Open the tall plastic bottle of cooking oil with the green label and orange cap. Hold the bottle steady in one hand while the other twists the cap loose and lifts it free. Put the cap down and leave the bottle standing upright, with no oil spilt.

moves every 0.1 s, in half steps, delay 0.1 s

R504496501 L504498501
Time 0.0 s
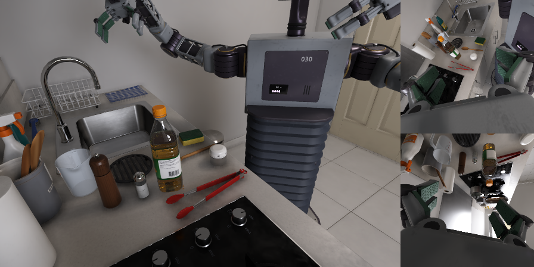C530 R437515442502570428598486489112e464539555 L576515398425560528543513589112e681560378

L495504502499498502500
L480516501500496504500
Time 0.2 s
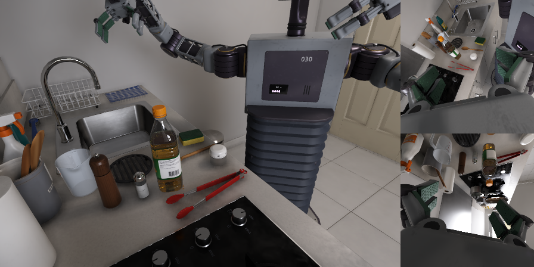C530 R437515442502570428598486489112e464539555 L576516398425560527543513590112e681561378

L463530501502494507500
L451540499503492510500
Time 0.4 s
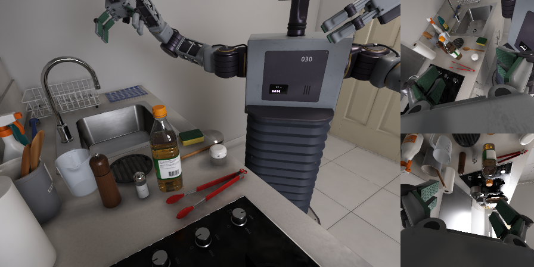C530 R437515442502570428598486489112e464539555 L572519398423558526540513591112e680563378

L443548498504490512500
L437552497504488512497
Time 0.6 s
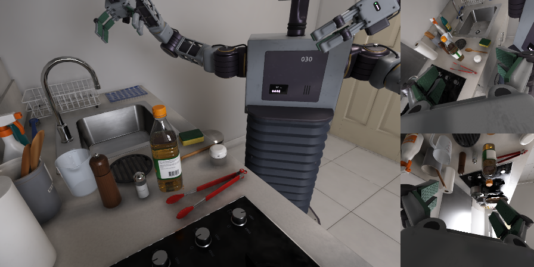C530 R437515442502570428598486489112e464539555 L565525397420555524537514592112e679567379

L432558500504486512500
L427562500503486514496
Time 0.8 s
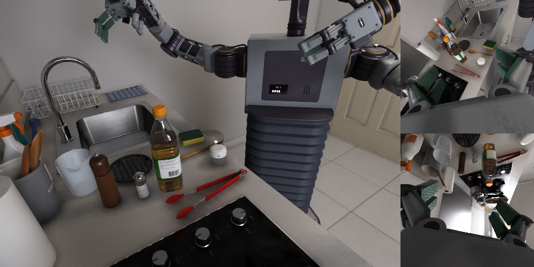C530 R437515442502570428598486489112e464539555 L557531397416551521532513594109e678571379

L425564501505486515500
L423566501505486515500
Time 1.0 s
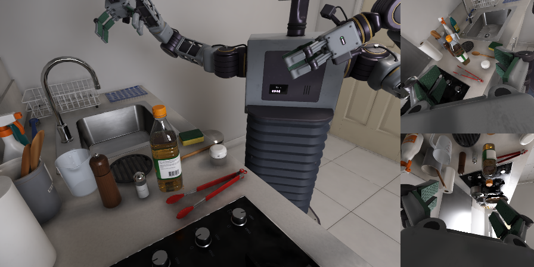C530 R437515442502570428598486489112e464539555 L549538397413546517526513596107e676576380

L421568500505486515500
L421568500507486515500
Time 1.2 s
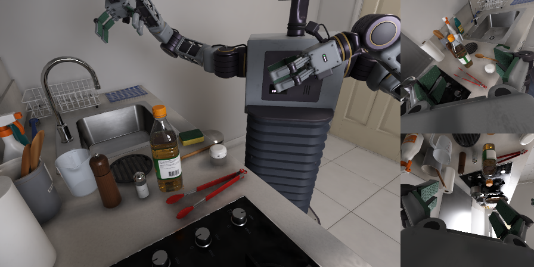C530 R437515442502570428598486489112e464539555 L540546397410541514521512597107e673581380

L421568500507486515500
L421570500507484515497
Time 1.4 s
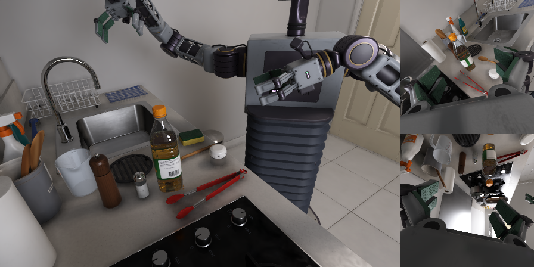C530 R437515442502570428598486489112e464539555 L531553397407536511515510598107e669587382

L423568501505484515500
L425564501506484513500
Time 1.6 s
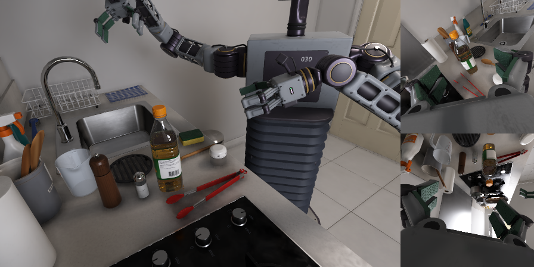C530 R437515442502570428598486489112e464539555 L522561397405531506509509599105e664593384

L426562502506484511500
L433558502506484511500
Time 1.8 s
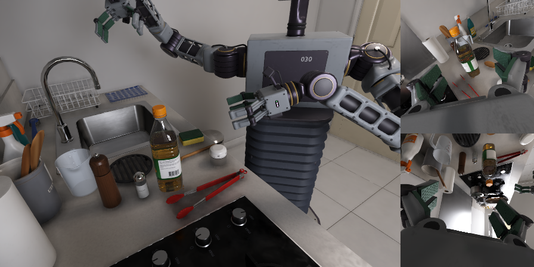C530 R437515442502570428598486489112e464539555 L514568397404527502503506600104e658599386

L439552503506484511500
L445548503505486508500
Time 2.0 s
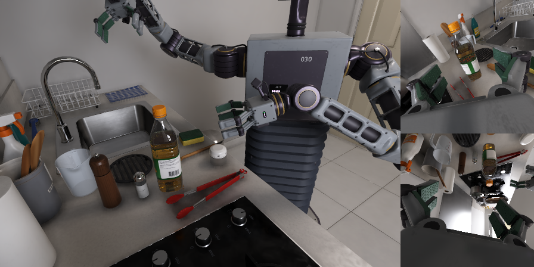C530 R437515442502570428598486489112e464539555 L507573397403523497498504600104e653606391

L454538502506488507500
L463530501504490506500
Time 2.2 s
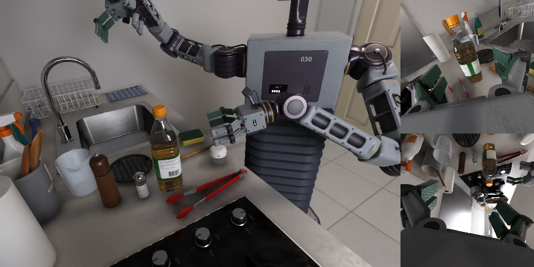C530 R437515442502570428598486489112e464539555 L501578397402521493493502600104e648610394

L478520500503492503500
L494508500
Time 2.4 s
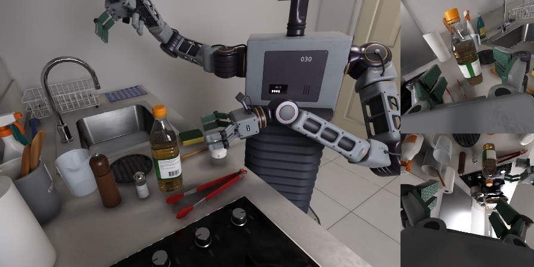C530 R437515442502570428598486489112e464539555 L498581397402520491490500600104e645613397

hold
hold
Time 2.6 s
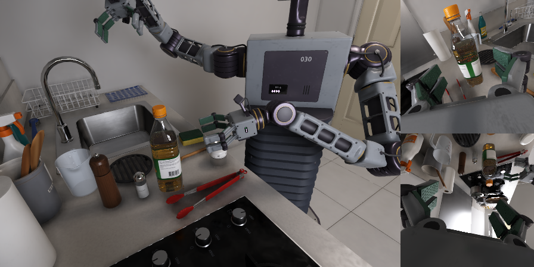C530 R437515442502570428598486489112e464539555 L498581397402520490490500599104e645614398

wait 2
L501496503
L503494503
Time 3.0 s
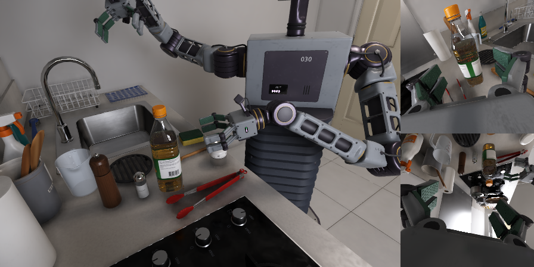C530 R437515442502570428598486489112e464539555 L498581397402520490490500599104e645614398

hold
hold
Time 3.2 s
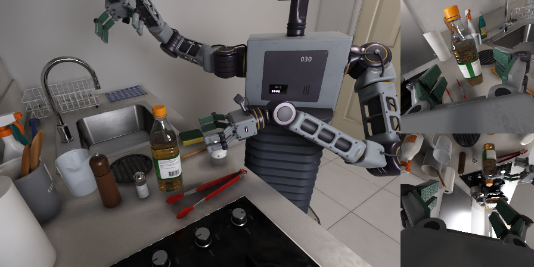C530 R437515442502570428598486489112e464539555 L498581397402520490490500599104e645614398

R503498499500502500500
R501508481502510501500 L496500500
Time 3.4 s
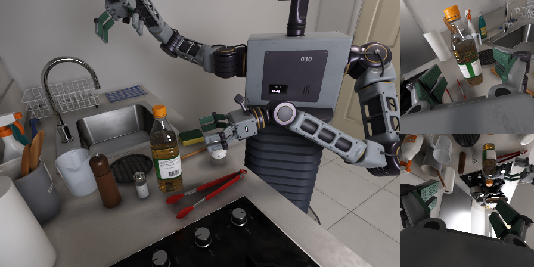C530 R437515442502570428598486488112e464539555 L498581397402520490490500599104e645614398

R499520459503522499495 L484504498
R497530441504532495500 L464512493
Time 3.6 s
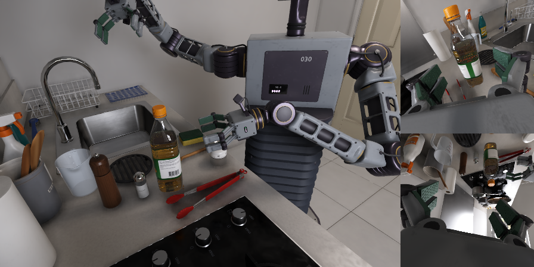C530 R436517438496570429597485481110e464537555 L496581397402520490490500599104e643614398

R498534431505540493492 L448518491
R502536428504546491500 L439518492
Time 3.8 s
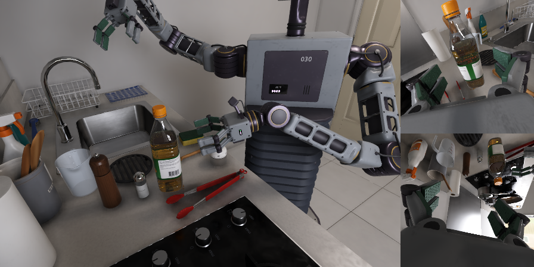C530 R436521430488572432593483466101e463532552 L490583395402520490490500600104e639613398

R506538429500548489493e485456466 L438516494
R510534435497550486500 L446512496
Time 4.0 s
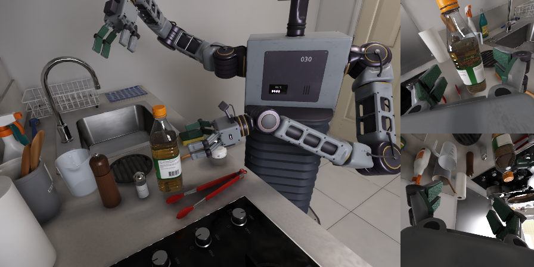C530 R436526422479574436584480450095e462527549 L483586394402520490490500600104e633613399

R514532441496550483492 L454508497
R518528447494550481500 L460504498
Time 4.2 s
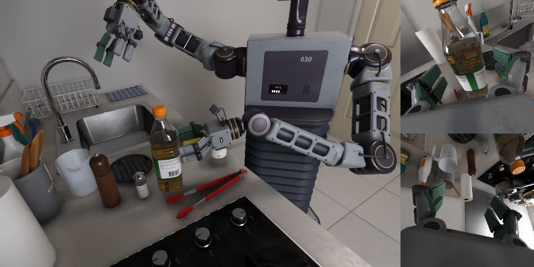C530 R436530416472575439572475435087e460522545 L478587394402520490490500600104e628612399

R522526453495550479500 L465504497
R526522459493548478492e469482441 L469504497
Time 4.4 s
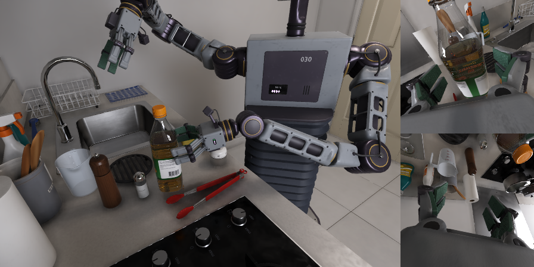C530 R438533410467576444556468424087e459517539 L473588393402520490490500600104e625611400

R530518466492550476500e457508434 L477502500
R530514471492550476492e449526427 L482500502500500500464
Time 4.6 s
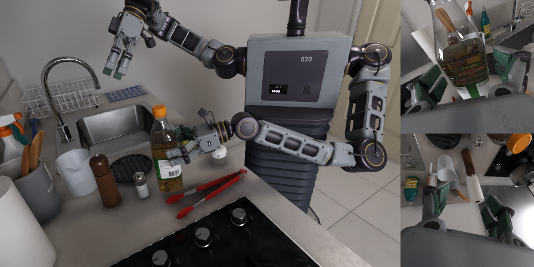C530 R441535406464578449538462416079e454518532 L470588393402520490490500599104e622610400

R529510479494546476500e454528429 L491498501
R529504485495538479500e479498449
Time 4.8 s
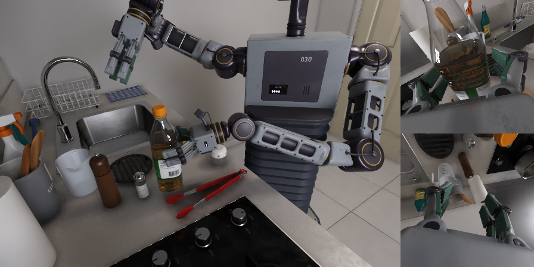C530 R444537404462580454519458411071e449520525 L469589393403520490490500599086e621610400

R530502488496536481500e505460470
R530500488496536481500e516444474 L505496504
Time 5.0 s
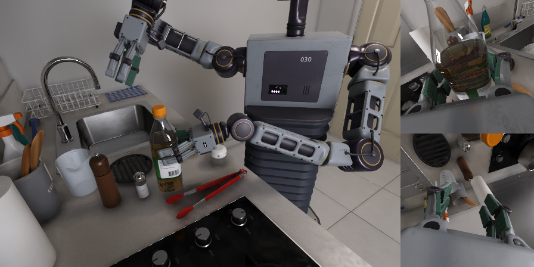C530 R447537402462582458504456410071e450516521 L469589393403520490490500599073e621610400

R535500488497540475500e520440469
R542498486498546471500e523436462 L503496503500500500500
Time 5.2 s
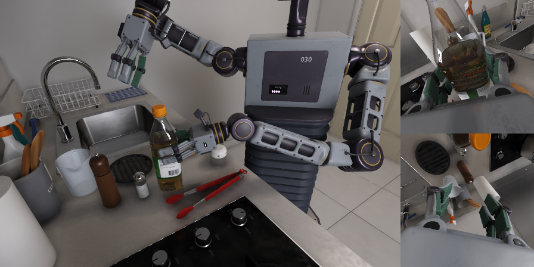C530 R450538401463585463486456411071e452510518 L469589393402519490490500599072e621610401

R549498484499552468500
R555500485502558462500
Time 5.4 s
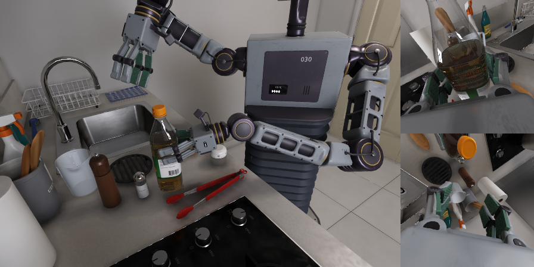C530 R455538399467589470464459416071e455502514 L469589393402520490490500599072e621610401

R559500486503560458500
R559504486507556460500
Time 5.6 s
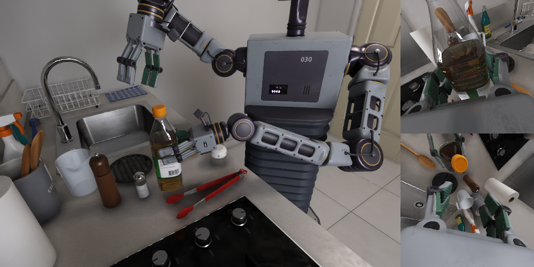C530 R461538397475594478440467427071e458496508 L469589393402519490490500599072e621610401

R552506488508550462500
R544508491506540466500
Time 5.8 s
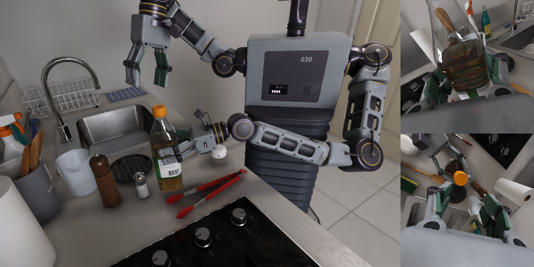C530 R467539395485598486424479439071e461492503 L469589393402519490490500599072e621610401

R531506497505528476500
R516502502502514488500
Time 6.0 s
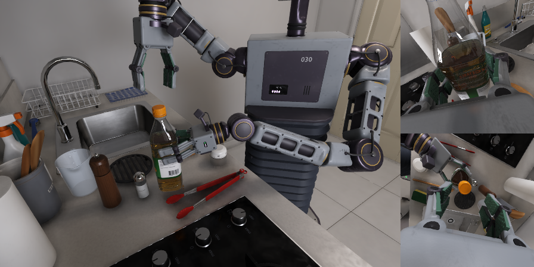C530 R470541395492599489416488448071e461491501 L469589393402520490490500599072e621610401

hold
hold
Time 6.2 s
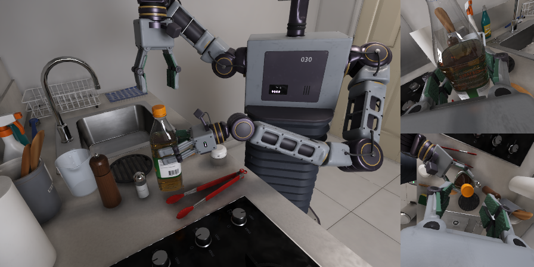C530 R470541395494599489414489449071e461491501 L469589393402520490490500599072e621610401

R502496501500500500500
hold
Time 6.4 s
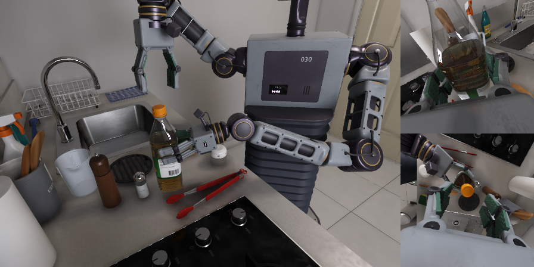C530 R470541395494599489414489449071e461491500 L469589393402520490490500599072e621610401

hold
hold
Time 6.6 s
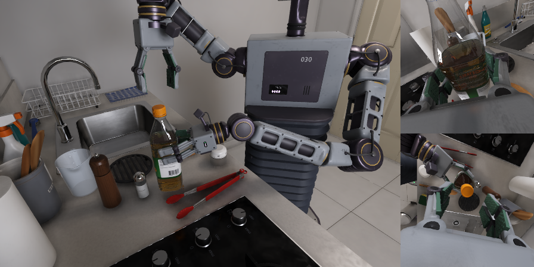C530 R470541394494599490414490450071e461491500 L469589393402520490490500599072e621610401

hold
R504494506
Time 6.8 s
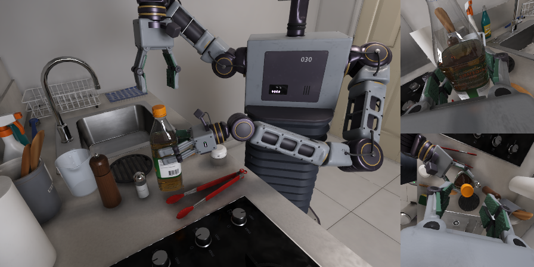C530 R470541394494599489414489449071e461491500 L469589393402520490490500599072e621610401

R506494507
hold
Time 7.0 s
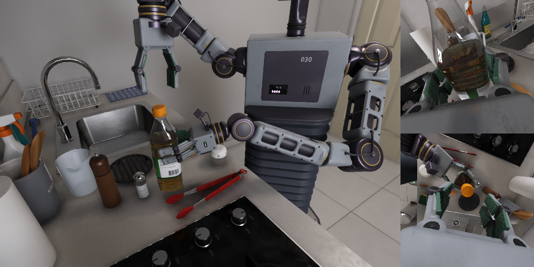C530 R471540395494599489414489449071e462491501 L469589393402520490490500599072e621610401

hold
hold
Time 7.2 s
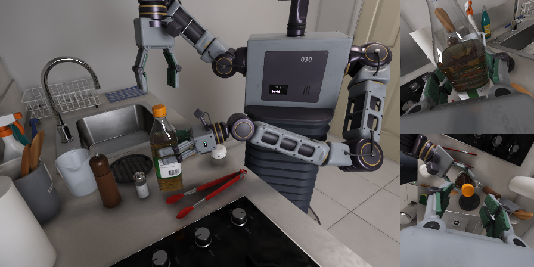C530 R471540395494599489414489449071e462491501 L469589393402520490490500599072e621610401

R502506501503500499497
R502516501503500497493
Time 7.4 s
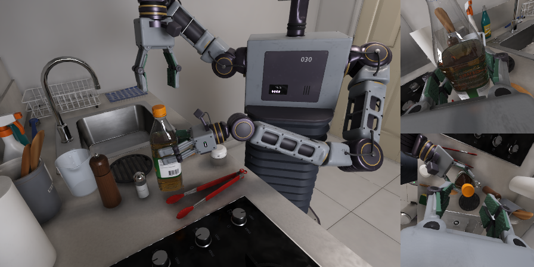C530 R471541395494599490414490449070e461491500 L469589393402520490490500599072e621610401

R501530498506500496500
R499538497508500495496
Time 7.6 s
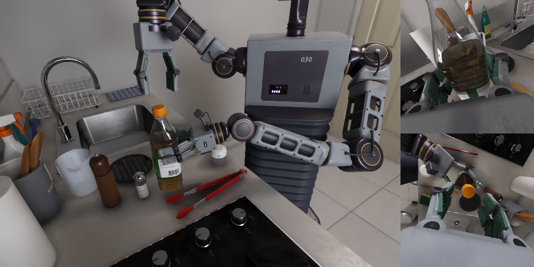C530 R470544395496600492414493449064e461492499 L469589393402520490490500599072e621610401

R500542496510500495500
R500540496508500497500e489510472
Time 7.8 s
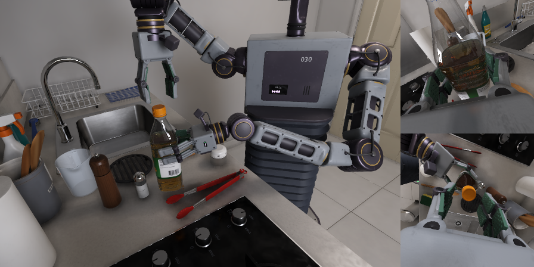C530 R470549394498600496414496449060e460492496 L469589393402520490490500599072e621610401

R501532498506500496500
R502522501505500498500
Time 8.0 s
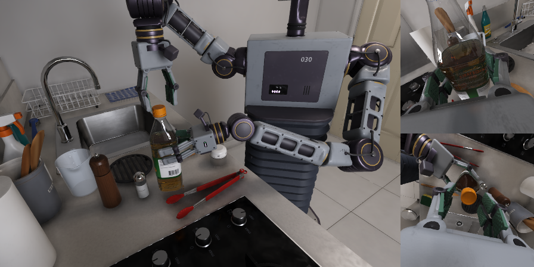C530 R470553393500600499414499449060e459493494 L469589393402520490490500599072e621610401

R504510501503500499500
R504500501500500500497
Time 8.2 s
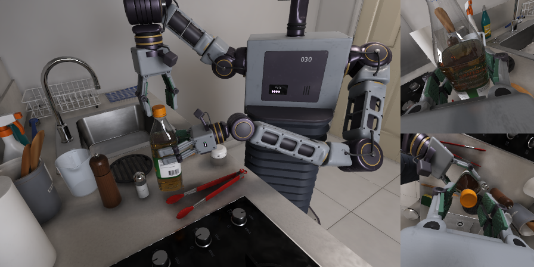C530 R469555393500600500414500449060e459493493 L469589393402520490490500599072e621610401

hold
R503496503500500500465
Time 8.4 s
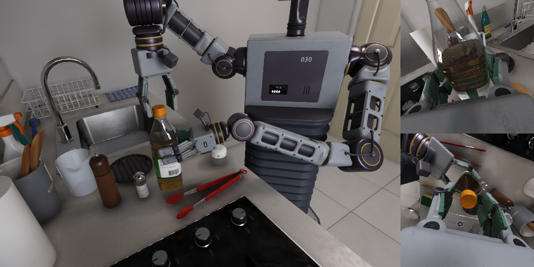C530 R469555393500600500414500449057e459493493 L469589393402520490490500599072e621610401

hold
hold
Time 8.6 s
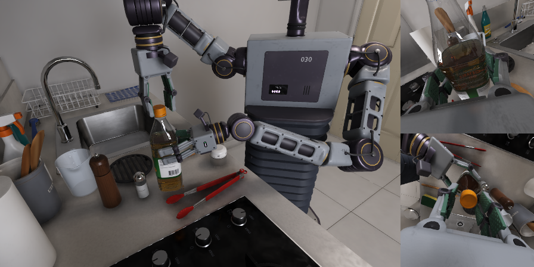C530 R469555393500600500414500449034e459493493 L469589393402519490490500599072e621610401

hold
hold
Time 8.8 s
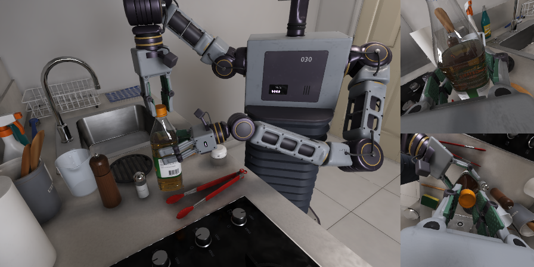C530 R469555393500600500414500449034e459493493 L469589393402520490490500599072e621610401

hold
R503496503500496500500
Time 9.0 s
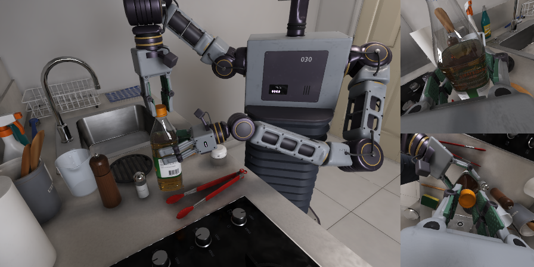C530 R469555393500600500414500449033e459493493 L469589393402520490490500599072e621610401

R503496503500482500500
R506496502500464500500
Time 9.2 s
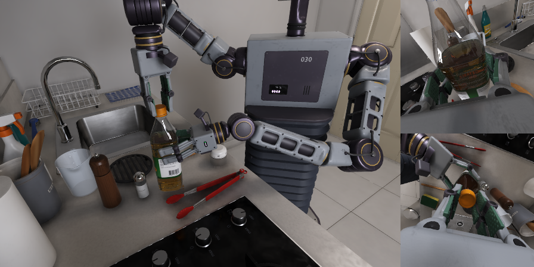C530 R469555393500600500416500446033e459494494 L469589393403520488488500599072e620611402

R505496504500440500500
R503496503500422500500
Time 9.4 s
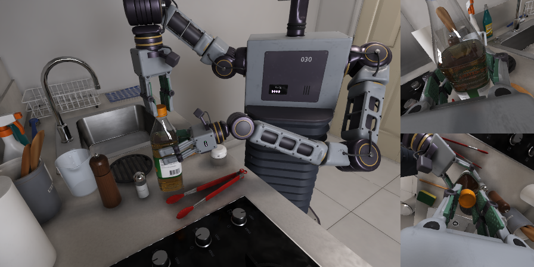C530 R469555393500600500428500431033e457495493 L469589393403520488487500599071e620611402

R503496503500412500500e476532491
R504496501500408500500
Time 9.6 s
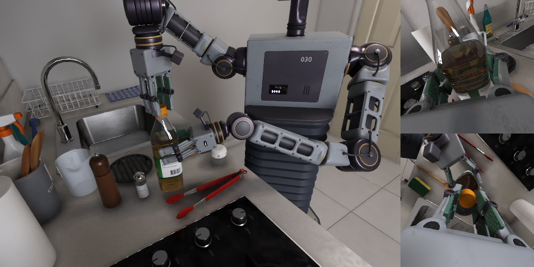C530 R469555393500600500452500412033e455498493 L469589393403520489488500599071e620611402

R504496501500408500500
R503496503500412500500
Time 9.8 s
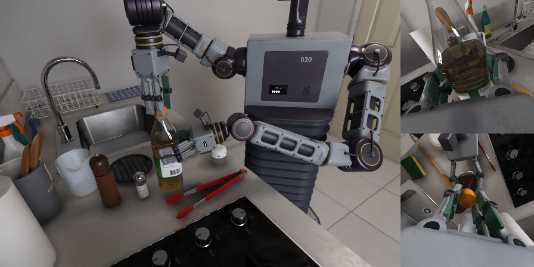C530 R469555393500600500485500401033e453501492 L469589393403520490490500599072e621610401

R505496504500416500500
R503496503501414498500e483526489
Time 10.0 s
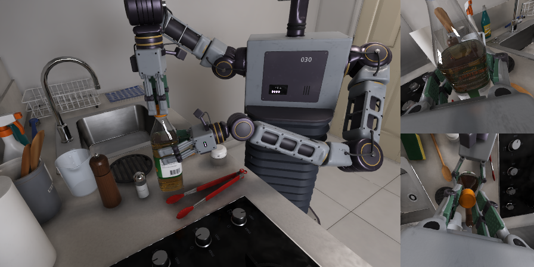C530 R469555393499600500517500401033e452503492 L469589393402520490490500599071e621610401

R503496503501414498500
R503496503501416498500
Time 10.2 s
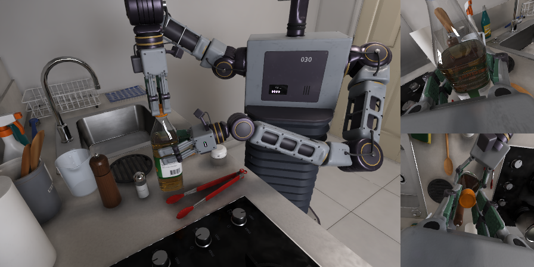C530 R469555393500600500547500412033e450506492 L469589393403520490490500599071e621610401

R506496502501414498500
R506496502502414501500
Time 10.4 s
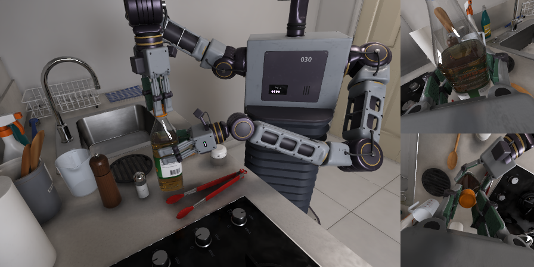C530 R469555393500600499572500431033e449507491 L469589393403520490490500599071e621610401

R503496503501414498500e489518489
R503496503501414498500
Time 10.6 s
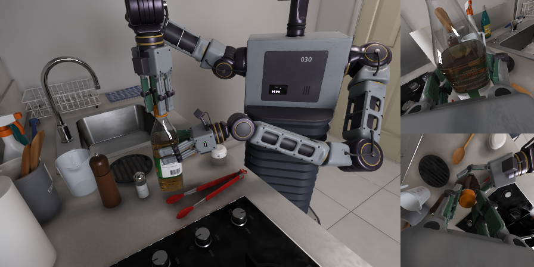C530 R469555393500600499590500457033e448509491 L469589393402520490490500599071e621610401

R503496503503416499500
R505496504503416499500e494514489
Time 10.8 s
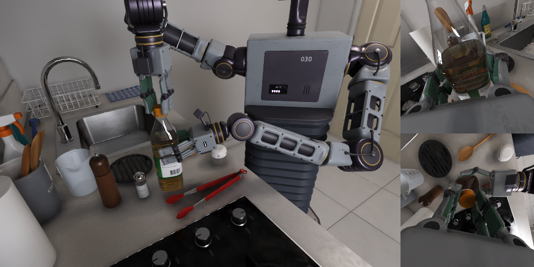C530 R469555393500600499599500487033e447510491 L469589393403520490490500599071e621610401

R505496504503414499500
R503496503503414499500
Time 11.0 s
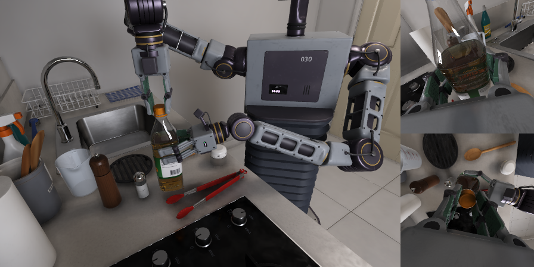C530 R469554393500600499598501519033e446512490 L469589393402520490490500599071e621610401

R503496503503414499500
R503496503503414499500
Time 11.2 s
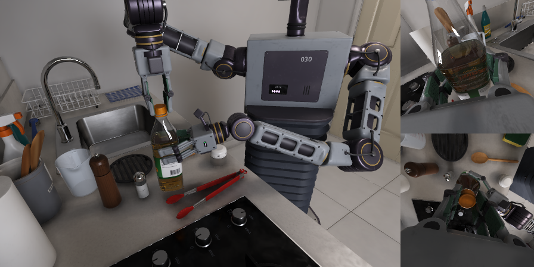C530 R469554393500600499587501549033e446513490 L469589393403520490490500599071e621610401

R505496504502416501500e495512490
R503496503502416501500
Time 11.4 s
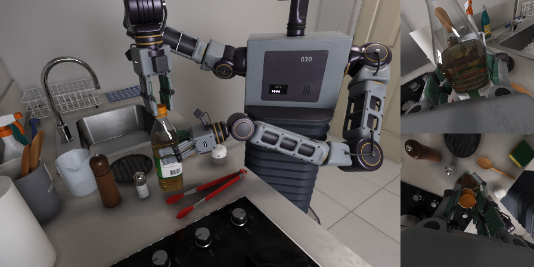C530 R469554393500600499567501574033e445515490 L469589393403520490490500599071e621610401

R503496503503418499500
R503496503503418499500
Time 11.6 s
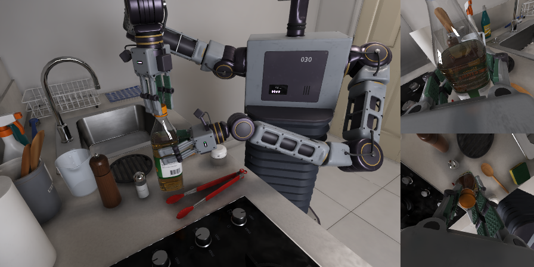C530 R469554393500600499541501591033e445516489 L469589393403520490490500599071e621610401

R505496504502418501500
R505496504502418501500e496510488
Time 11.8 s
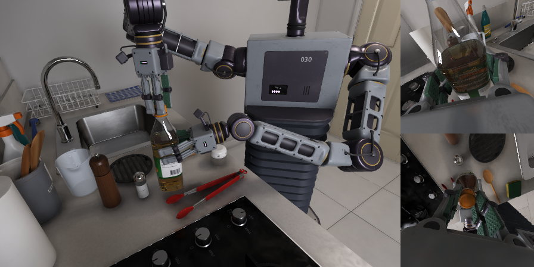C530 R469554393500600499512501599033e444516489 L469589393402520490490500599071e621610401

R503496503502418501500
R501496503502418501500
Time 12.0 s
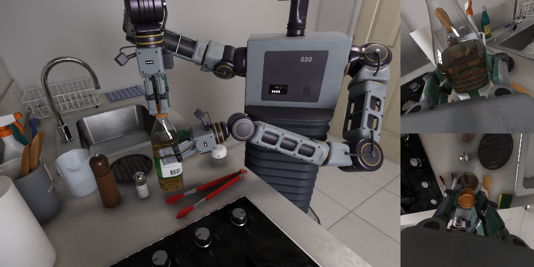C530 R469554393500600499482501598033e444518489 L469589393402520490490500599071e621610401

R504496501502418501500
R504496501502418501500
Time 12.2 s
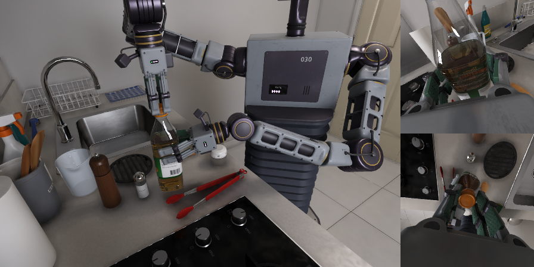C530 R469554393500600499453501588033e444518488 L469589393403520490490500599071e621610401

R503496503502418501500
R503496503502422501500e497508490
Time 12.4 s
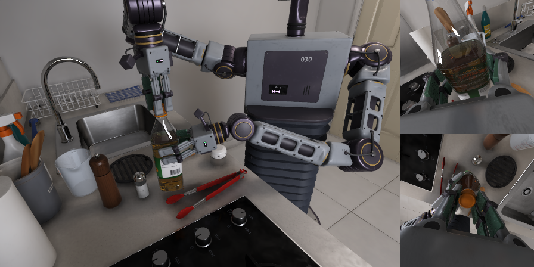C530 R469554393500600500428500570033e444518488 L469589393403520490490500599071e621610401

R504496501500428500500
R504496501500442500500
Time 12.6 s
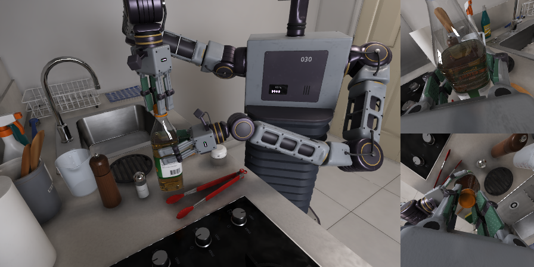C530 R469554393500600500412500548033e443519487 L469589393402520490490500599071e621610401

R503496503500458500500
R503492503500476500500
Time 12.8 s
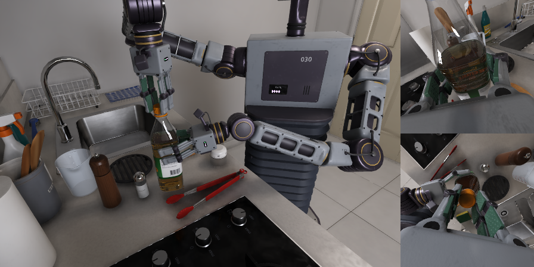C530 R469554393500600500405500533033e443519487 L469589393402520490490500599071e621610401

R504486501
R504482501
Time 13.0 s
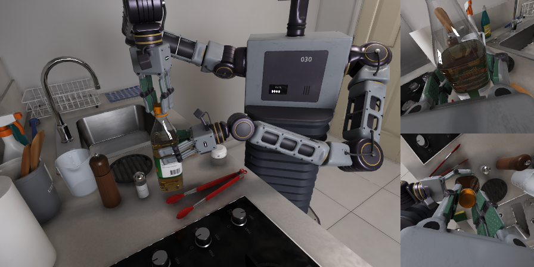C530 R469553393501600501404500529033e443519487 L469589393403520490490500599071e621610401

R504484501
R503488503
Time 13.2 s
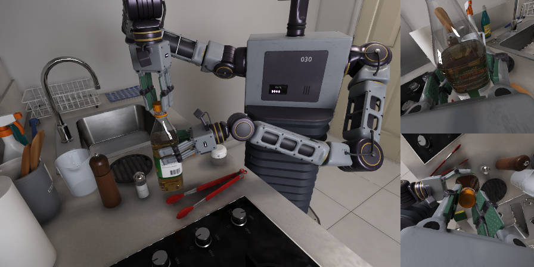C530 R469552393501600501404500529033e444518487 L469589393403520490490500599071e621610401

hold
hold
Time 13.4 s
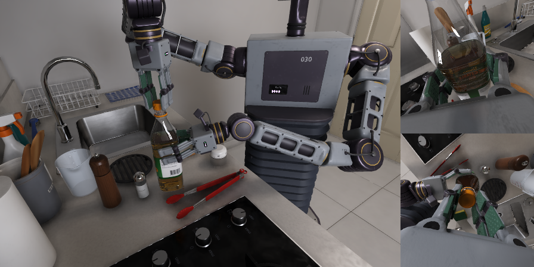C530 R469551393501600501404500529033e444518487 L469589393403520490490500599071e621610401

hold
R504486501
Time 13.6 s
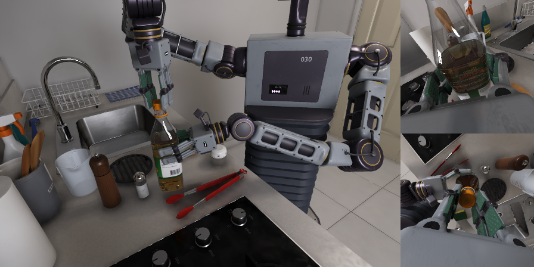C530 R469551393501600501404500529033e444518487 L469589393403520490490500599071e621610401

R502472505497500501500
R495462524496500505500
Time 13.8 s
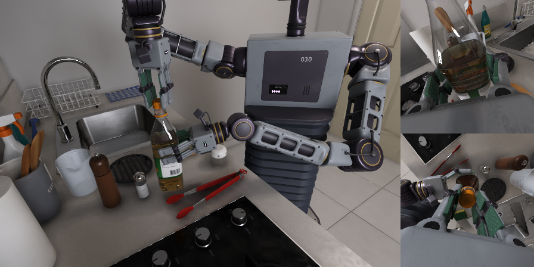C530 R469549393500600500404500529033e444518487 L469589393403520490490500599071e621610401

R486460548495500509500
R475472576491500512500
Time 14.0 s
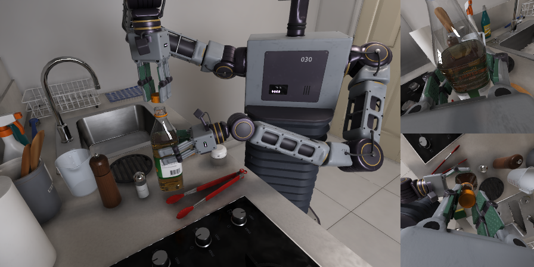C530 R468545398497600498404498529033e443519491 L469589393403520490490500599071e621610401

R470488591491502514500
R478498569494502511500
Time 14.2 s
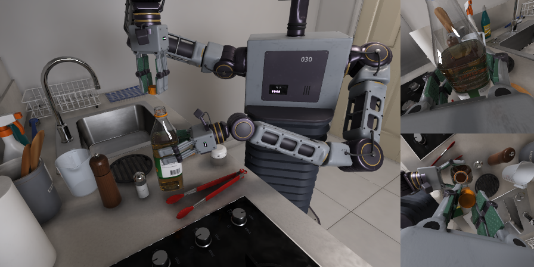C530 R464544408492599493405495530033e441527499 L469589393403520490490500599071e621610401

R492498531
R500498511501500503500
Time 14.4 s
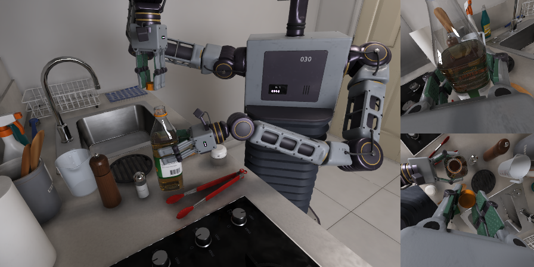C530 R463544412491599492405493530033e440530501 L469589393403520490490501599071e621610401

R501498509500500504500 L504498500
R499498515
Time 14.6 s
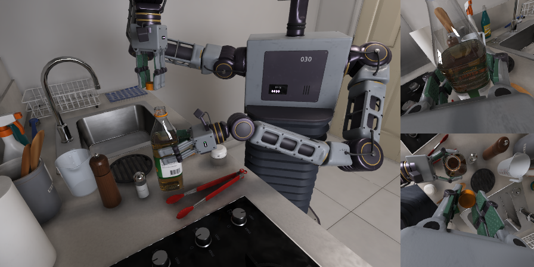C530 R462544412489599492405492530033e440531502 L469589393402520490490499599071e621610401

R498498516497500501500
R499498515497500501500
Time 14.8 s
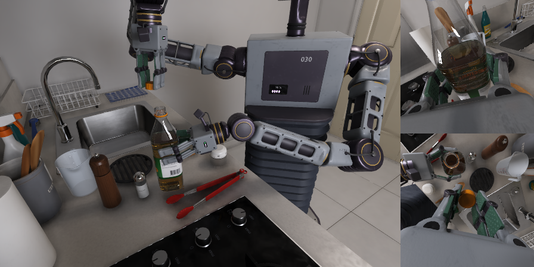C530 R462544414489599491405492530033e440533503 L469589393402520490490500599071e621610401

R499498513
R499498513499500502500
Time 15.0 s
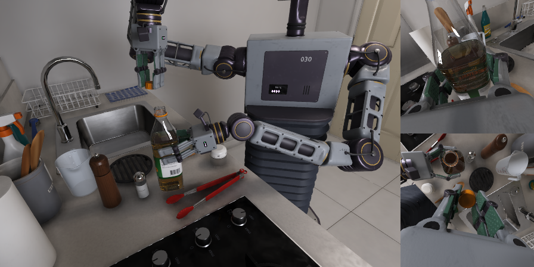C530 R461544415488599491405491530033e439534504 L469589393402520490490500599071e621610401

R499498513499500502500
R499496515499500502500
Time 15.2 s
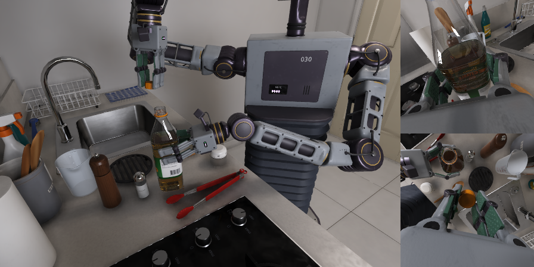C530 R461544416488599491405491530033e439535504 L469589393402520490490500599071e621610401

R499496515499500502500e500506511
R499498515499500502500e501504515
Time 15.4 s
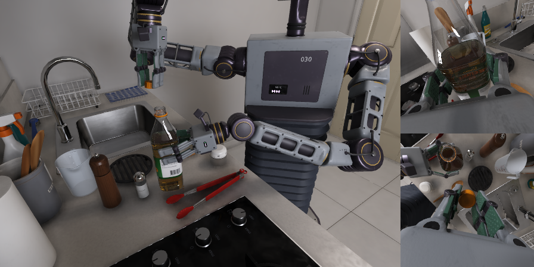C530 R461544417487599490405491530033e439536505 L469589393402520490490500599071e621610401

R499498515499500504500e502502511
R499496513e502500511
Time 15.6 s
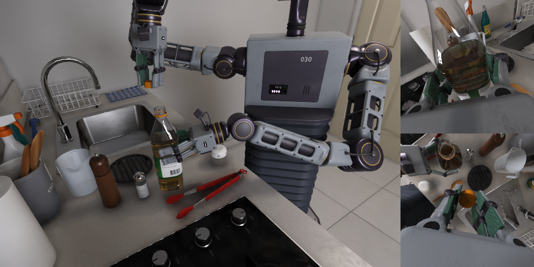C530 R460545419486598490405490530033e439537507 L469589393402520490490500599071e621610401

R498496512e502500511
R497498514499502502500e501504513
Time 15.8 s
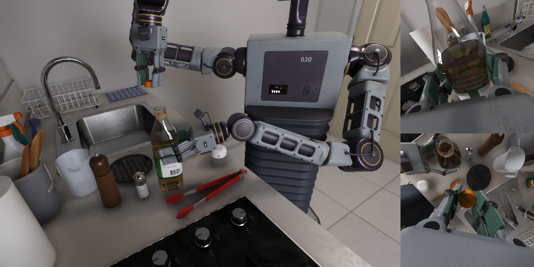C530 R460545420486598489405489530033e440537508 L469589393402520490490500599071e621610401

R499498515e501504513
R499498513499500502500e501504515
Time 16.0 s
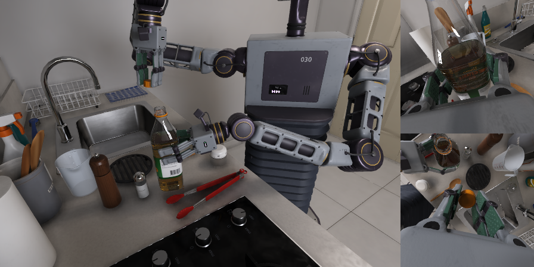C530 R459545421485598489406489531033e440538510 L469589393402520490490500599071e621610401

R499500513499500502500e501504513
R500500511e500506511
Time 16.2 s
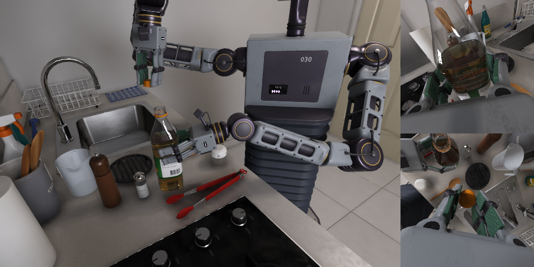C530 R459545422484598489406488531033e440538511 L469589393402520490490500599071e621610401

R500502511499500502500e502504511
R500502511e502504511
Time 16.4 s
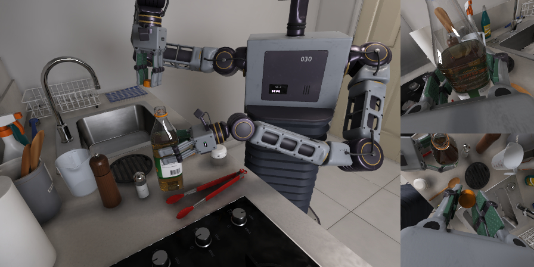C530 R459546423484598489406488531033e440539512 L469589393402520490490500599071e621610401

R500502511e502504511
R500500511e502500516
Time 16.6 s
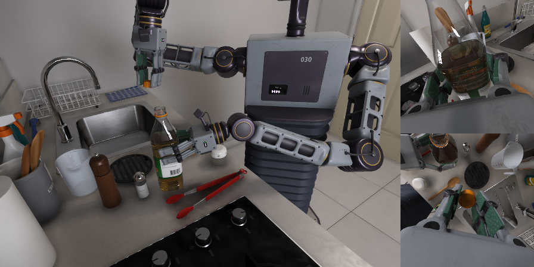C530 R458546424484598488406488531033e440540513 L469589393402520490490500599071e621610401

R500500511499500502500e502500516
R499500513e503500514
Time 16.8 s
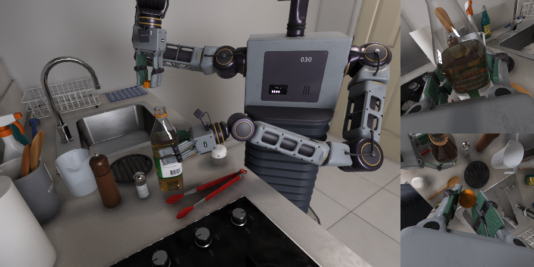C530 R458547425483598488406488531033e441539515 L469589393402520490490500599071e621610401

R499502513e503502514
R500504511498500499500e503506514
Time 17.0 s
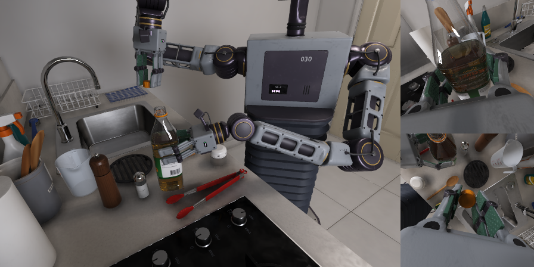C530 R458547426483598488406487531033e441539517 L469589393402520490490500599071e621610401

R500502511497500501500e506498517
R500500511e507492515
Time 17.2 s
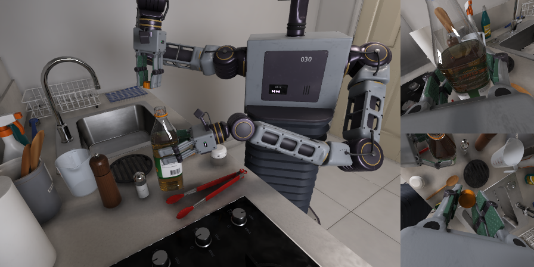C530 R457548427483598487406487531033e442539519 L469589393402520490490500599071e621610401

R500500511
R498500510
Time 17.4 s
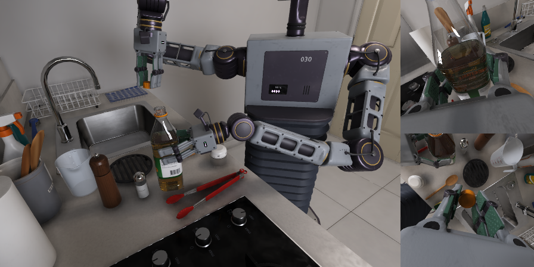C530 R457548428482598487406487531033e443538521 L469589393402520490490500599071e621610401

R498500512499500502500
R500502511
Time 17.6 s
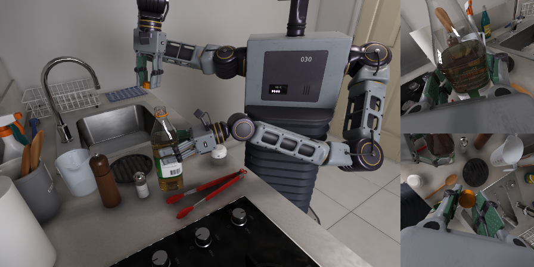C530 R456549429482597487406487531033e444536524 L469589393402520490490500599071e621610401

R500502511
R500502511
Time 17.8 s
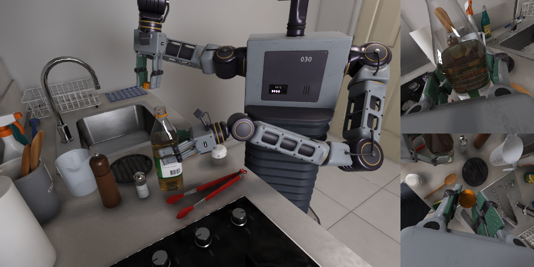C530 R456549430482597487406486531033e445535526 L469589393402520490490500599071e621610401

R500500511497500501500e506500511
R500500511e506500511
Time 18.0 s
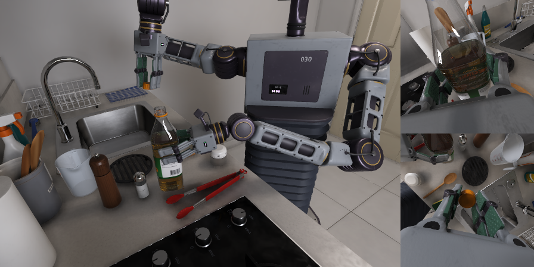C530 R456550431482597486406486531033e446535528 L469589393402520490490500599071e621610401

R497518520
R492544533
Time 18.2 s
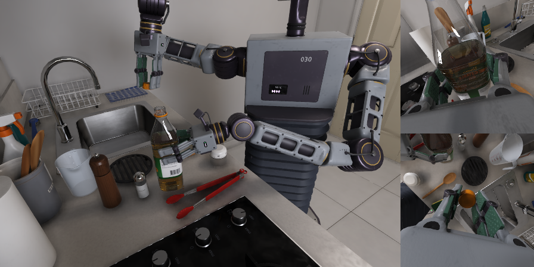C530 R455552432481597486406486531033e448534532 L469589393403520490490500599071e621610401

R490560543501502498500
R492578538504502495500
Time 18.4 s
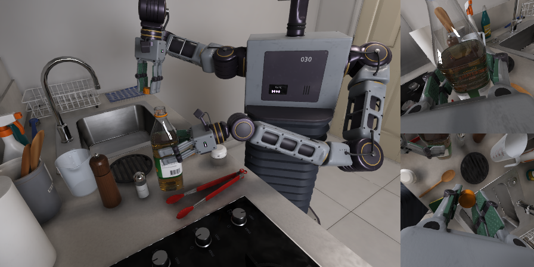C530 R454559437482597486406487531033e454531541 L469589393402520490490500599071e621610401

R495596524507500492500
R499606513508500490500
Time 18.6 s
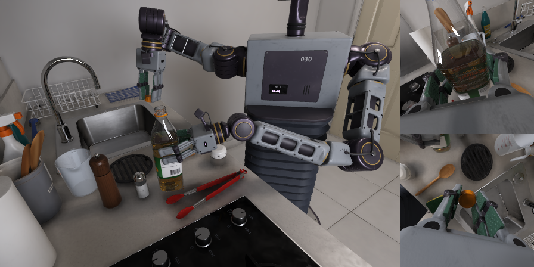C530 R453569439485598489406489531033e457530545 L469589393402519490490500599071e621610401

R502608505509500488500
R504606501509500488500
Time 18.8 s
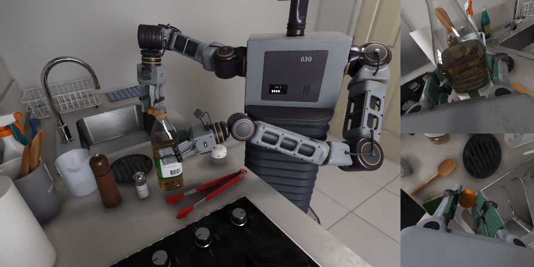C530 R453582440489599492405492531033e458529545 L469589393403520490490500599071e621610401

R503604503509500488500
R503600503506500489500
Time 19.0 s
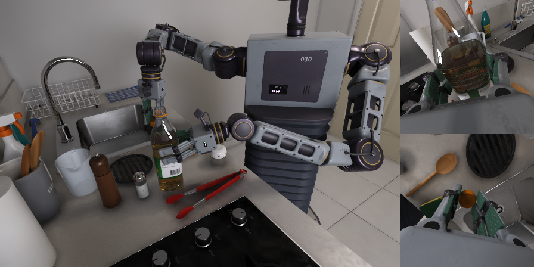C530 R453593440494600496405496530033e456529543 L469589393403520490490500599071e621610401

R503596503505500493500e481508478
R503582503e483510478
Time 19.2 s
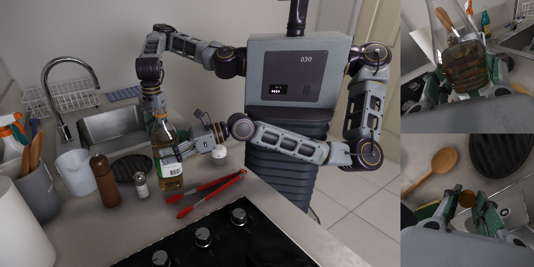C530 R453604440497600498405498530033e455529541 L469589393402520490490500599071e621610401

R504572501500500500500e484508479
R506554502500500500500
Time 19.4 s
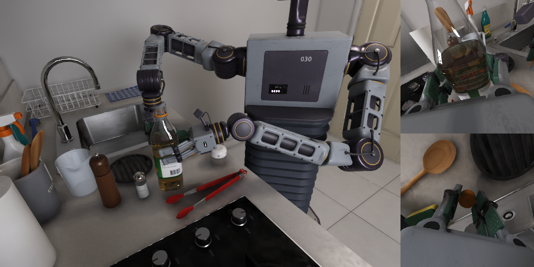C530 R453613440498600498405498530033e453530539 L469589393402520490490500599071e621610401

R504536501
R503522503
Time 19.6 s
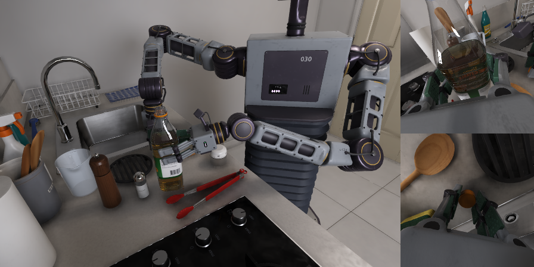C530 R453618440498600498405499531033e452530538 L469589393402520490490500599071e621610401

R501514503
R502506501
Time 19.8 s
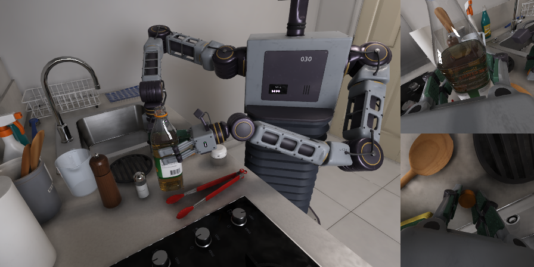C530 R453619440498600498405499530033e452530537 L469589393402520490490500599071e621610401

R502502501
hold
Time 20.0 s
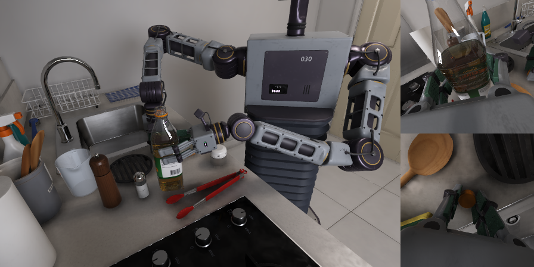C530 R453619440498600498405499530033e452530537 L469589393402519490490500599071e621610401

hold
R502502501500500500526 L503498503500500500534
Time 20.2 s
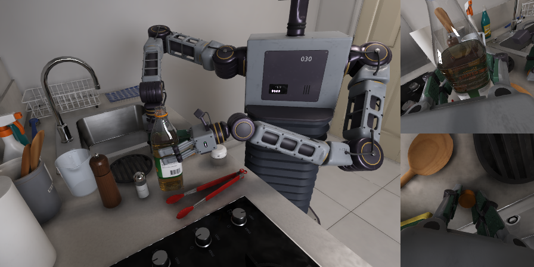C530 R453619440498600499405499530033e452530537 L469589393402520490490500599071e621610401

hold
R502502501
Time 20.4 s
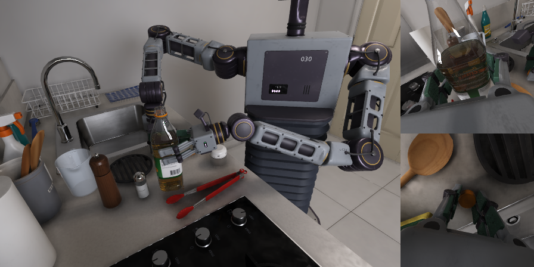C530 R453620440499600499405499530047e452531537 L469589393402520490490500599086e621610401

hold
R503496503499500502500 L504494501
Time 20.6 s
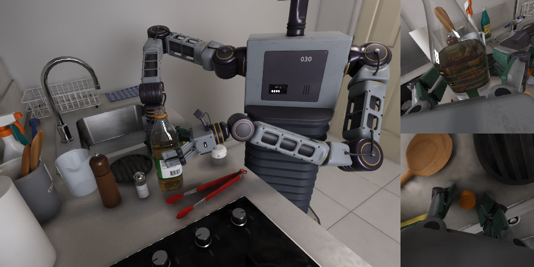C530 R453620440498600499405499530060e452530537 L469589393402520490490500599105e621610401

hold
R502492501 L506494500
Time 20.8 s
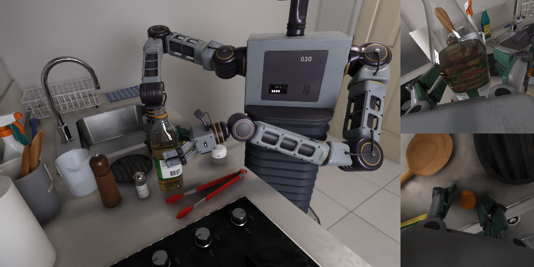C530 R453620440498600498405498530060e452530537 L469589393402520490490500599106e621610401

R502482501 L515492501
R502466501 L528490504
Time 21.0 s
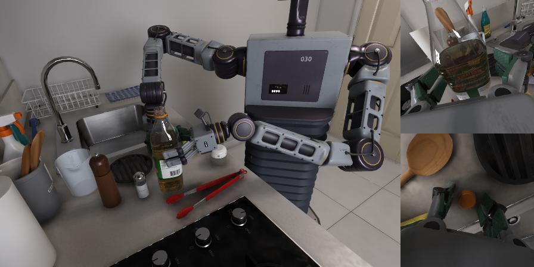C530 R453619440498600498405498530060e452530537 L470588393402520490490500599106e622610401

R504446501 L547488507
R504428501497500503500 L561482508e545506487
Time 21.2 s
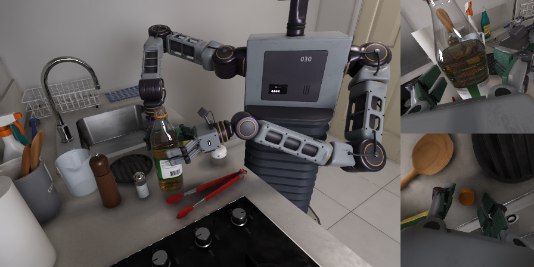C530 R453614440498600498405498530060e453529539 L475587394402520490490500599106e626612400

R504412501493500506500 L567478509
R502410501492500510500 L572474508
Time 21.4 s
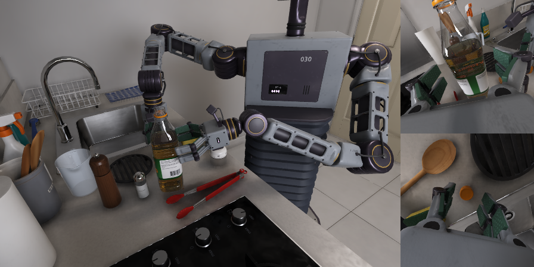C530 R453605440495600496405497530060e456528542 L482585394402520490490500599106e631612399

R500418500494500511500e513502518 L574464509
R500436500495500509500e506508511 L569460509
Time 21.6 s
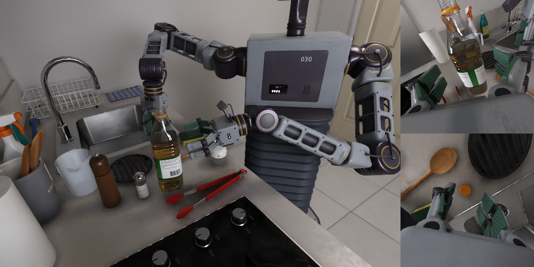C530 R453596440491599493405494530060e458528544 L490582395402519490490500599106e637613398

R500456500495500507500 L561460508
R502474501 L549464506
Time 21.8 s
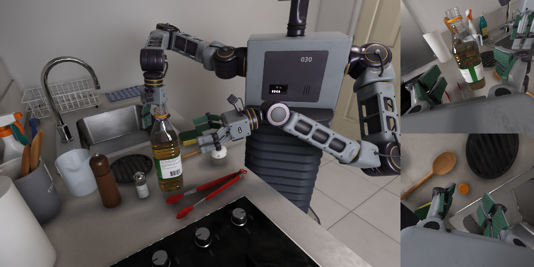C530 R453591440489599491405492531060e459529546 L496578396402520490490500599106e642613397

L533474504
L518484503
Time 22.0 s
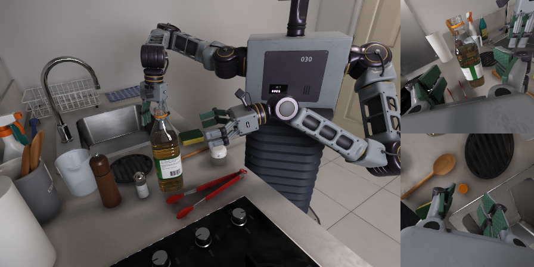C530 R453590440488599491405492531060e459529546 L500575396402520490490500599106e645612396

hold
hold
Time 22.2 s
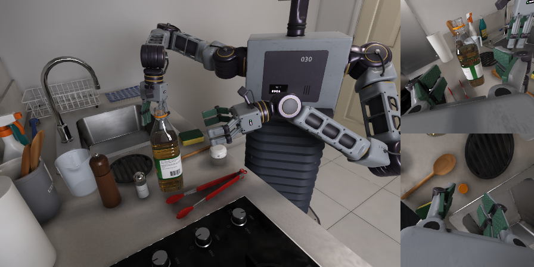C530 R453590440488599491405492531060e459529546 L501575396403520490490500599106e645612396

hold
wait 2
R503496499
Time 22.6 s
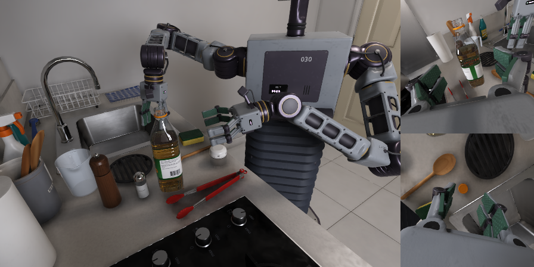C530 R453590440488599491405492531060e459529546 L501575396402520490490500599106e645612396

hold
hold
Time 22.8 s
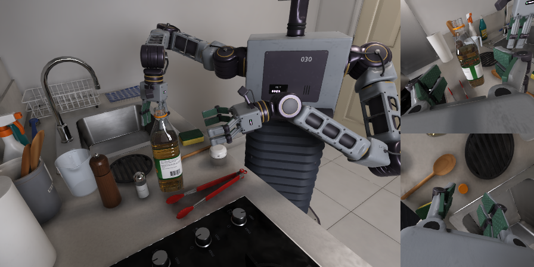C530 R453590439488599491405492531060e458529545 L501575396402520490490500599106e645612396

hold
hold
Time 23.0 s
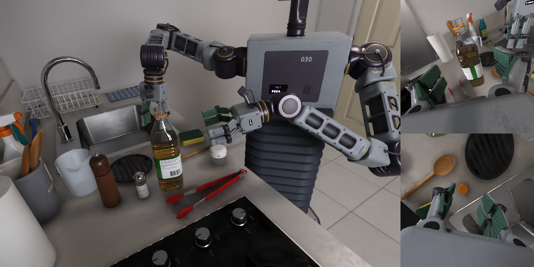C530 R453590439488599491405492531060e458529545 L501575396402520490490500599106e645612396

hold
hold
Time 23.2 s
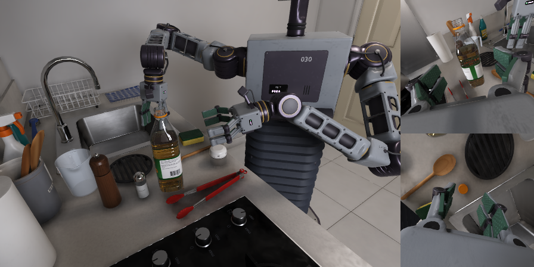C530 R453590439488599491405492531060e458529545 L501575396402520490490500599106e645612396

L504496501
hold
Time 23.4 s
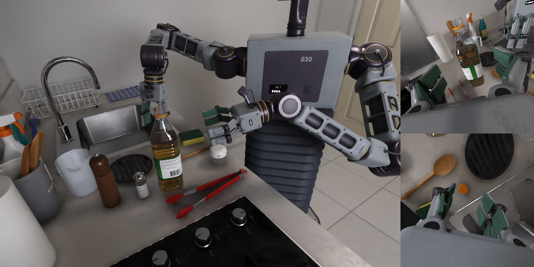C530 R453590439488599491405492531060e458529545 L501575396402520490490500599106e645612396

hold
hold
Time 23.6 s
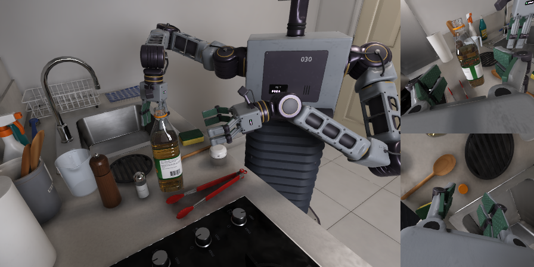C530 R453590439488599491405492531060e458529545 L501575396402520490490500599106e645612396

done
